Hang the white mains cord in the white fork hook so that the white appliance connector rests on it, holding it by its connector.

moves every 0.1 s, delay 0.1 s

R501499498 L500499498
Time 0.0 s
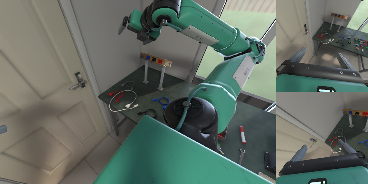C543 R495540381455557569588543522110e604546354 L396570298532551580591505460110e374607187

R501502499498501500500
R501507501496503500500
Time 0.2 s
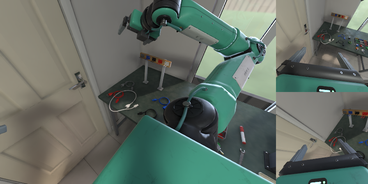C543 R495540381455557569588543522110e604546354 L396570298532551579591505460110e374606187

R501517504492505501500
R502528508489506501500
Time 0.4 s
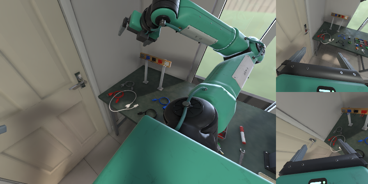C543 R495542381457560567588544518110e604546355 L396570298532552579591505460110e374606187

R504538511487507501500 L501499499
R505545512486507501500
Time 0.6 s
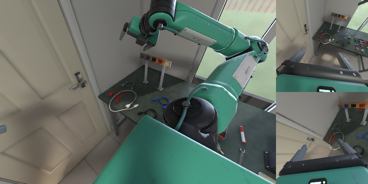C543 R496549384459565564588546509110e605545353 L396570298532552579591505460110e374606187

R505549513486508500500
R505551513486508500460
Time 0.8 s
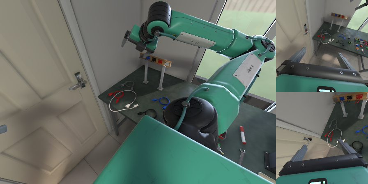C543 R497559387462572559588547500110e607544351 L396570298532552579591505460110e374606187

R504550513486508501460
R505550512486507501460
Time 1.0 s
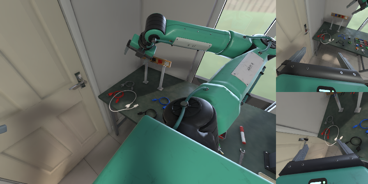C543 R497570390465577553588547490089e607542350 L396570298532552579591505460110e374606187

R505550512486507501464
R505551512486508501500
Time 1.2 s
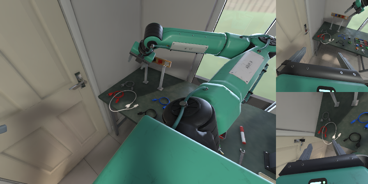C543 R498581393467582546587546480070e608542349 L396570298532552579591505460110e374606187

R504551512486508500500
R504550511486507500500
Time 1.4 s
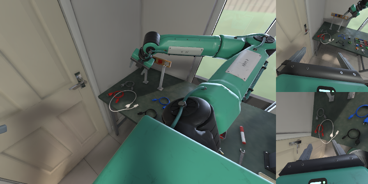C543 R499595396470588538585543468070e605542352 L396570298532552579591505460110e374606187

R503550511486507501500
R504550510487508501500e489512514
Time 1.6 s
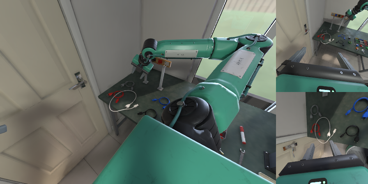C543 R500603398471590532583540461043e605542353 L396570298532552579591505460110e374606187

R504551510487508501500
R503551510486508501500
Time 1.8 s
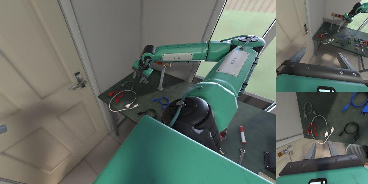C543 R501614401472593524580537453042e602544356 L396570298532552579591505460110e374606187

R503551509486508500500
R502551508486508500500
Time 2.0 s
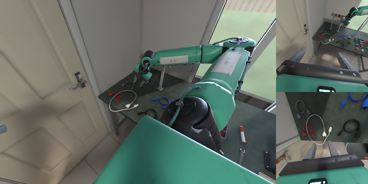C543 R501625403472595516577532444042e600547359 L396570298532552579591505460110e374606187

R502550508487507501500
R501551507487507501500
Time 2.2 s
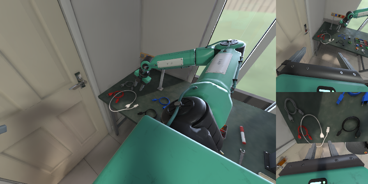C543 R501636405473596507574526437042e596550362 L396570298532552579591505460110e374606187

R501551506486508501500
R499552505486508501500
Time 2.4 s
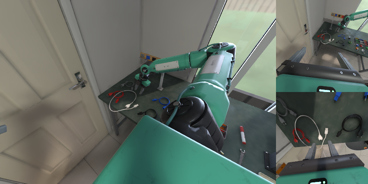C543 R501647407472596499570520431042e592554366 L396570298532552579591505460110e374606187

R498549503487508501500
R498544500487508501500
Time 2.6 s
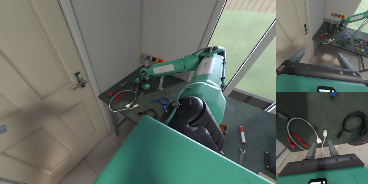C543 R501658408471595491566513426042e587559369 L396570298532552579591505460110e374606187

R498532499488507501500
R498521498491505500500
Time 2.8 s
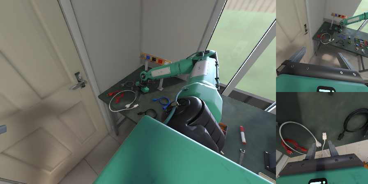C543 R501667409470594483561505421042e583565372 L396570298532552579591505460110e374606187

R498509498495503500500
hold
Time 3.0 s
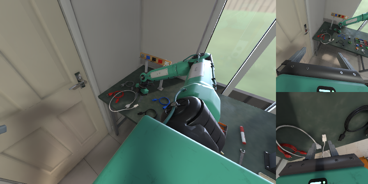C543 R500671408469593479559501419042e580568373 L396570298532552579591505460110e374606187

hold
hold
hold
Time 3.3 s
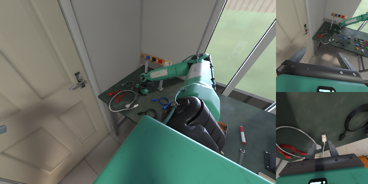C543 R500671409469592478558500419042e579569373 L396570298532552579591505460110e374606187

hold
R501498498
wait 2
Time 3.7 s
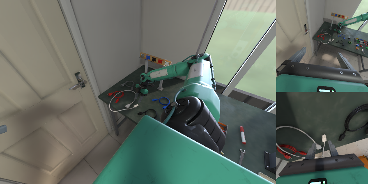C543 R500671408469592478558500419042e579569373 L396570298532552579591505460110e374606187

hold
R497507492500501500500
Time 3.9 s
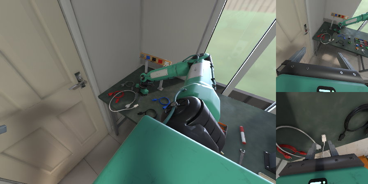C543 R500671408469593478558500419042e579569373 L396570298532552579591505460110e374606187

R493516486500503500500
R492523485500504500500
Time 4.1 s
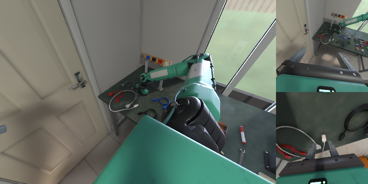C543 R500672407469592478558500418042e579569373 L396570298532552579591505460110e374606187

R492525487500504500500
R495520491
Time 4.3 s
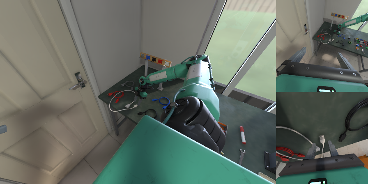C543 R497678404468592479555500416042e577573374 L396570298532552579591505460110e374606187

R497513495
hold
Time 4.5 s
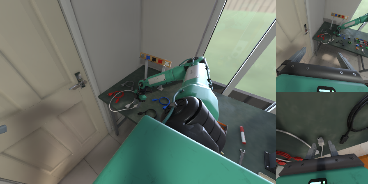C543 R496682402468592479554500416042e576574374 L396570298532552579591505460110e374606187

R500501498
hold
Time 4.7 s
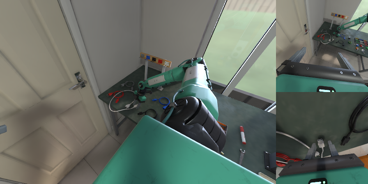C543 R496684402468592479554500416042e576575374 L396570298532552579591505460110e374606187

hold
R500500499500500500493
R499501500500500500485
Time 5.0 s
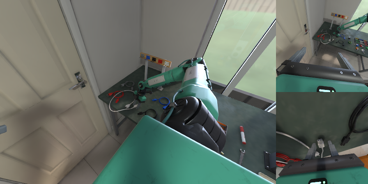C543 R496684402468592479554500416042e576575374 L396570298532552579591505460110e374606187

hold
hold
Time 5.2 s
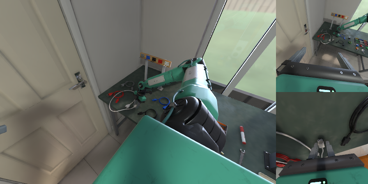C543 R496684402468592479554500416027e575576374 L396570298532552579591505460110e374606187

hold
R500499499500500500473
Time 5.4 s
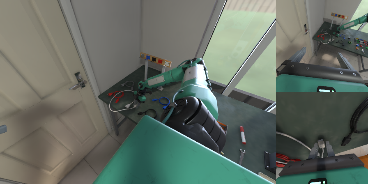C543 R496684402468592479554500416027e575576374 L396570298532552579591505460110e374606187

hold
hold
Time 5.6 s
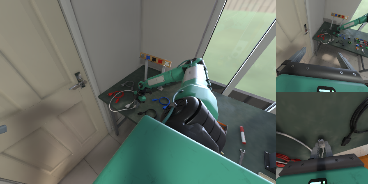C543 R496684403468592479554499416019e575576375 L396570298532552579591505460110e374606187

hold
R499497500
R496493501
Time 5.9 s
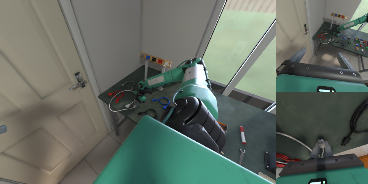C543 R496684403468592479554499416019e575576375 L396570298532552579591505460110e374606187

R491485503501499499500
R485475507503498497500
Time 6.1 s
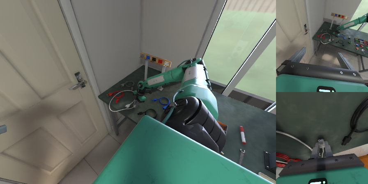C543 R495683403468592479554499416019e575576375 L396570298532552579591505460110e374606187

R479466510505496495500
R475459512506493492500e485496507
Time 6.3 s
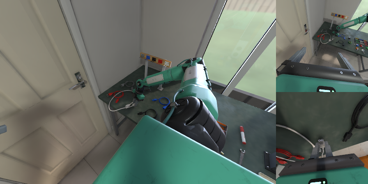C543 R492679404470593480555500416019e574575375 L396570298532552579591505460110e374606187

R475455513507492491500
R475454513508492491500
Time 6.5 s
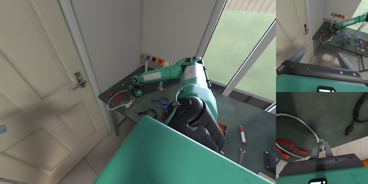C543 R487671407476596483559500419019e572574376 L396570298532552579591505460110e374606187

R477453512508492491500
R480452512508492491500
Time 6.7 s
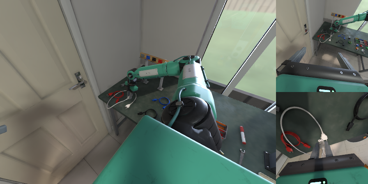C543 R481659411485598488565501424019e567573378 L396570298532552579591505460110e374606187

R482450512509492491500
R484450511509492491500
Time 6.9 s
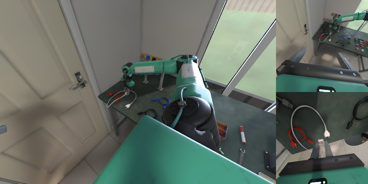C543 R478652413490599492568501427019e565573379 L396570298532552579591505460110e374606187

R487449511509492492500
R491449511509492492500
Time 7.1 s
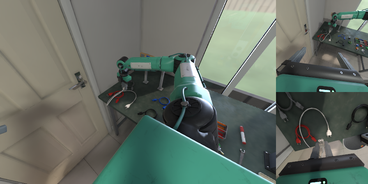C543 R474641416497600498573501431019e561572381 L396570298532552579591505460110e374606187

R497449510510492493500
R502448509510491493500
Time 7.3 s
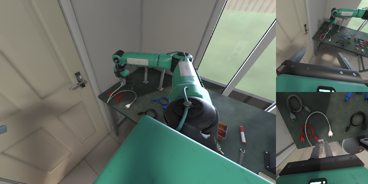C543 R472631418503600505577501436019e558570382 L396570298532552579591505460110e374606187

R510450509510492493500e497486502
R517453509510492493500e504486500
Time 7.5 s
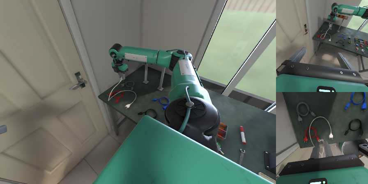C543 R473620421507599513581502441019e557568382 L396570298532552579591505460110e374606187

R525457509510492494500e514488497
R532462507510492494500
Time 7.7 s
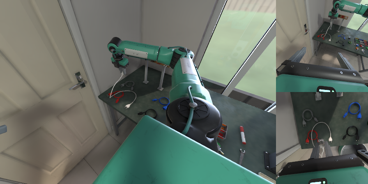C543 R476610423511597520584502446019e558565382 L396570298532552579591505460110e374606187

R539468507511492494500
R544475506512492494500
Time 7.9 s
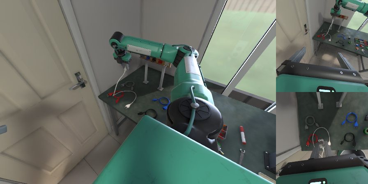C543 R482603425513595528587502451019e563563381 L396570298532552579591505460110e374606187

R547484506511492495500
R549489506511491495500
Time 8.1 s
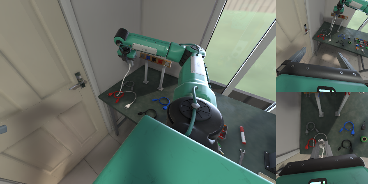C543 R491597427515592537590502457019e570561378 L396570298532551579591505460110e374606187

R550494505511492496500
R550499505512492496500
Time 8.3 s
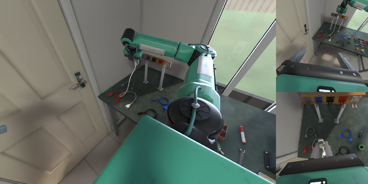C543 R501595428516588545593502463019e580560374 L396570298532551579591505460110e374606187

R549503505512492496500
R549506505512491497500e544492465
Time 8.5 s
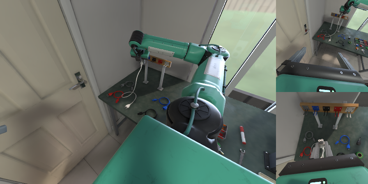C543 R511595429515583553595503468019e590558368 L396570298532551579591505460110e374606187

R548508505512491497500
R547510505512492498500
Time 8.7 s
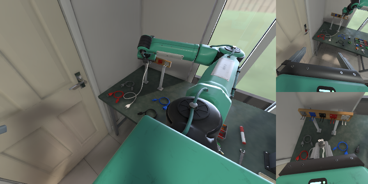C543 R524597431513577563597503476019e604555356 L396570298532551579591505460110e374607187

R544512505512492498500
R536510504512492498500
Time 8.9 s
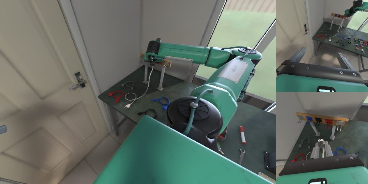C543 R531600432511572568598503481019e607554351 L396570298532551579591505460110e374607187

R525507502511492499500
R516505501509494499500
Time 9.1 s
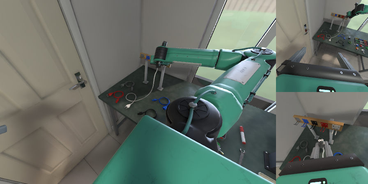C543 R539602434508566575599503487019e613551344 L396570298532551579591505460110e374607187

R509502499505496500500
R504500499502498500500
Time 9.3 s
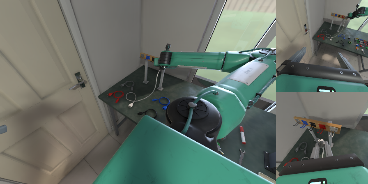C543 R543604434504561579600504492019e616550340 L395570298532551579591505460110e374607187

hold
hold
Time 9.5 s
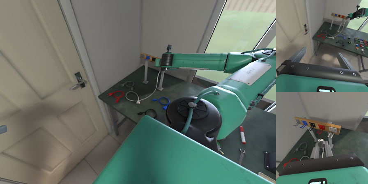C543 R544604434503559580600504494019e617550338 L395570298532552579591505460110e374607187

R500498498
hold
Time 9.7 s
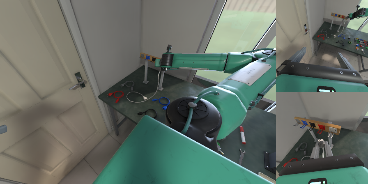C543 R544604434503559581600504494019e617550338 L396570298532552579591505460110e374607187

hold
R500498498
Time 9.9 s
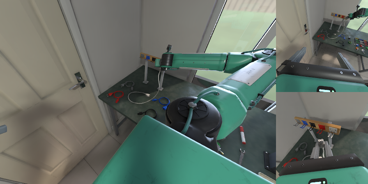C543 R544604434503559580600504494019e617550338 L396570298532552579591505460110e374607187

R500498497
hold
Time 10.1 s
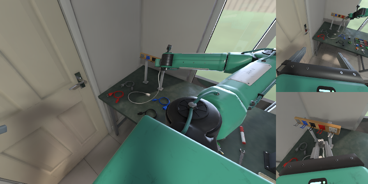C543 R544604434503559580600504493019e617550339 L396570298532552579591505460110e374607187

hold
hold
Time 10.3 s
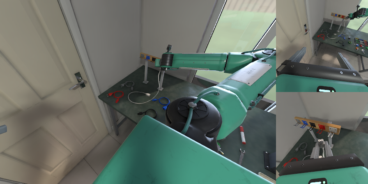C543 R544604434503559580600504493019e617550338 L396570298532552579591505460110e374607187

R507497504501501500500
R513496510502502500500
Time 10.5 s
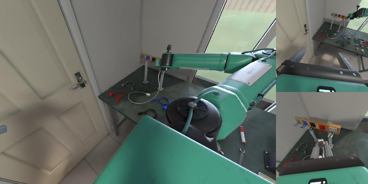C543 R544604434503559581600504493019e617550338 L396570298532552579591505460110e374607187

R517496514
R516497514
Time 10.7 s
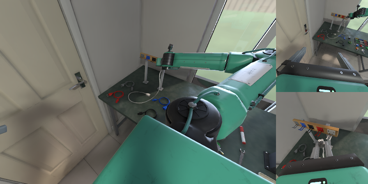C543 R547603437504558581600504492019e617550338 L396570298532552579591505460110e374607187

R515497514
R513498514
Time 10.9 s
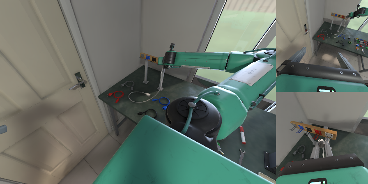C543 R550603440504558581600504492019e617549337 L396570298532552579591505460110e374607187

R512499513
R510501511
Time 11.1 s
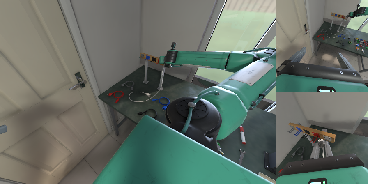C543 R553603444504558581600504492019e617549338 L396570298532552579591505460110e374607187

R507505507
R504508503
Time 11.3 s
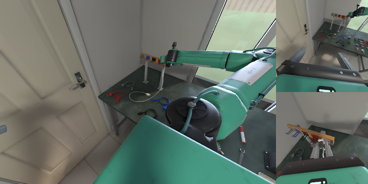C543 R555604446505558581600504492019e617549338 L395570298532552579591505460110e374607187

R501508500
R500507499e499507503
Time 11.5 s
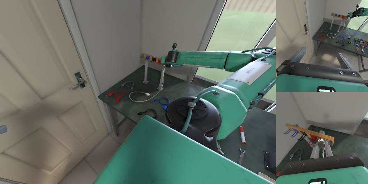C543 R555606447504558581600504492019e617549338 L395570298532552579591505460110e374607187

R501505498e499505502
R501502498
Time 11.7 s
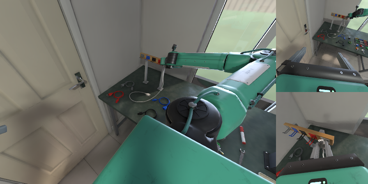C543 R555607447504558581600504492019e617550339 L395570298532552579591505460110e374607187

hold
hold
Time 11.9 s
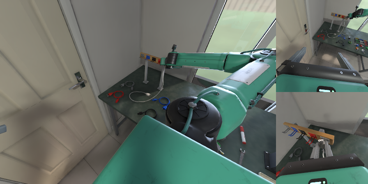C543 R555607447504558581600504492019e617550339 L396570298532552579591505460110e374606187

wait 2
R501499498500500500510
R501499498500500500506
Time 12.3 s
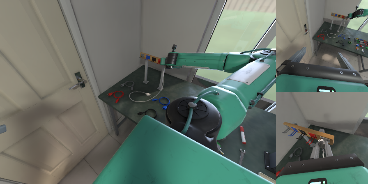C543 R555608447504558581600504492019e617550339 L396570298532552579591505460110e374606187

R500498498
R499497495
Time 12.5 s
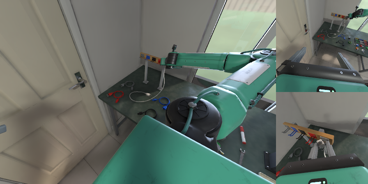C543 R555608447504558581600504492027e617550339 L396570298532552579591505460110e374606187

R498495491
R497491484
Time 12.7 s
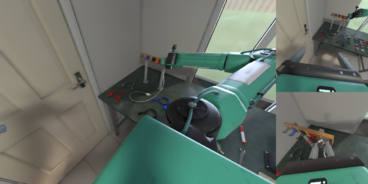C543 R555607446504558581600504492025e617550339 L395570298532552579591505460110e374606187

R496487477501500500523
R494482469
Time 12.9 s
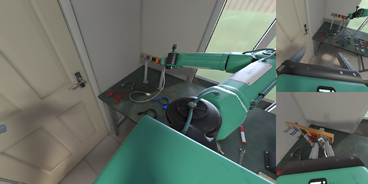C543 R555606443504558581600504492025e618549337 L395570298532552579591505460110e374606187

R492477464500500500531
R491474462
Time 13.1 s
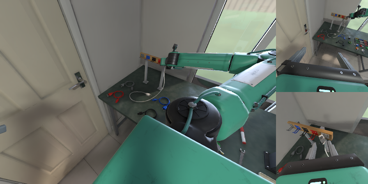C543 R553603438504557582600504492048e619549334 L395570298532552579591505460110e374606187

R491475464500500500516
R493480472
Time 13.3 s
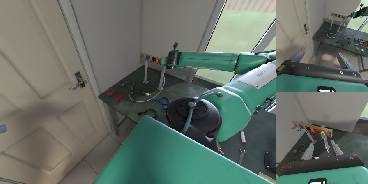C543 R551598430504558582600504492060e621547330 L395570298532551579591505460110e374606187

R495487483
R498494492
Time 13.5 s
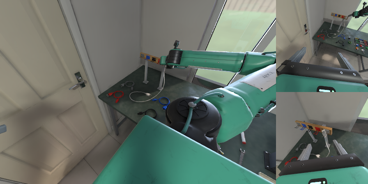C543 R550593424504557582600504492076e623546327 L395570298532551579591505460110e374606187

hold
hold
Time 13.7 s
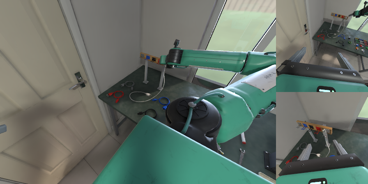C543 R549592422504557582600504492076e623546326 L396570298532552579591505460110e374606187

hold
hold
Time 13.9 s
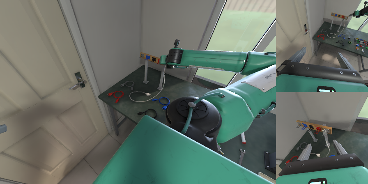C543 R549592422504558582600504492076e623546326 L396570298532552579591505460110e374606187

hold
hold
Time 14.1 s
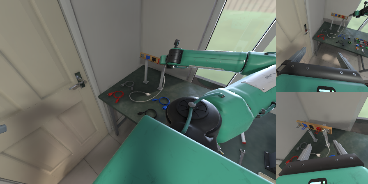C543 R549592422504558582600504492076e623546326 L395570298532552579591505460110e374606187

hold
hold
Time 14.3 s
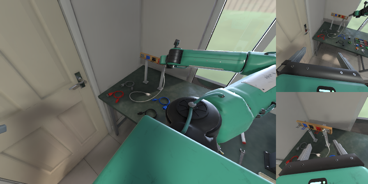C543 R549592422504558582600504492076e623546326 L395570298532552579591505460110e374606187

hold
hold
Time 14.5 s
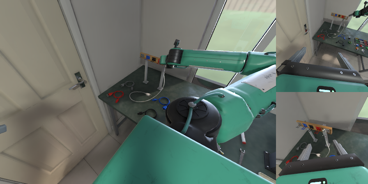C543 R549592422504558582600504492076e623546326 L395570298532552579591505460110e374606187

done
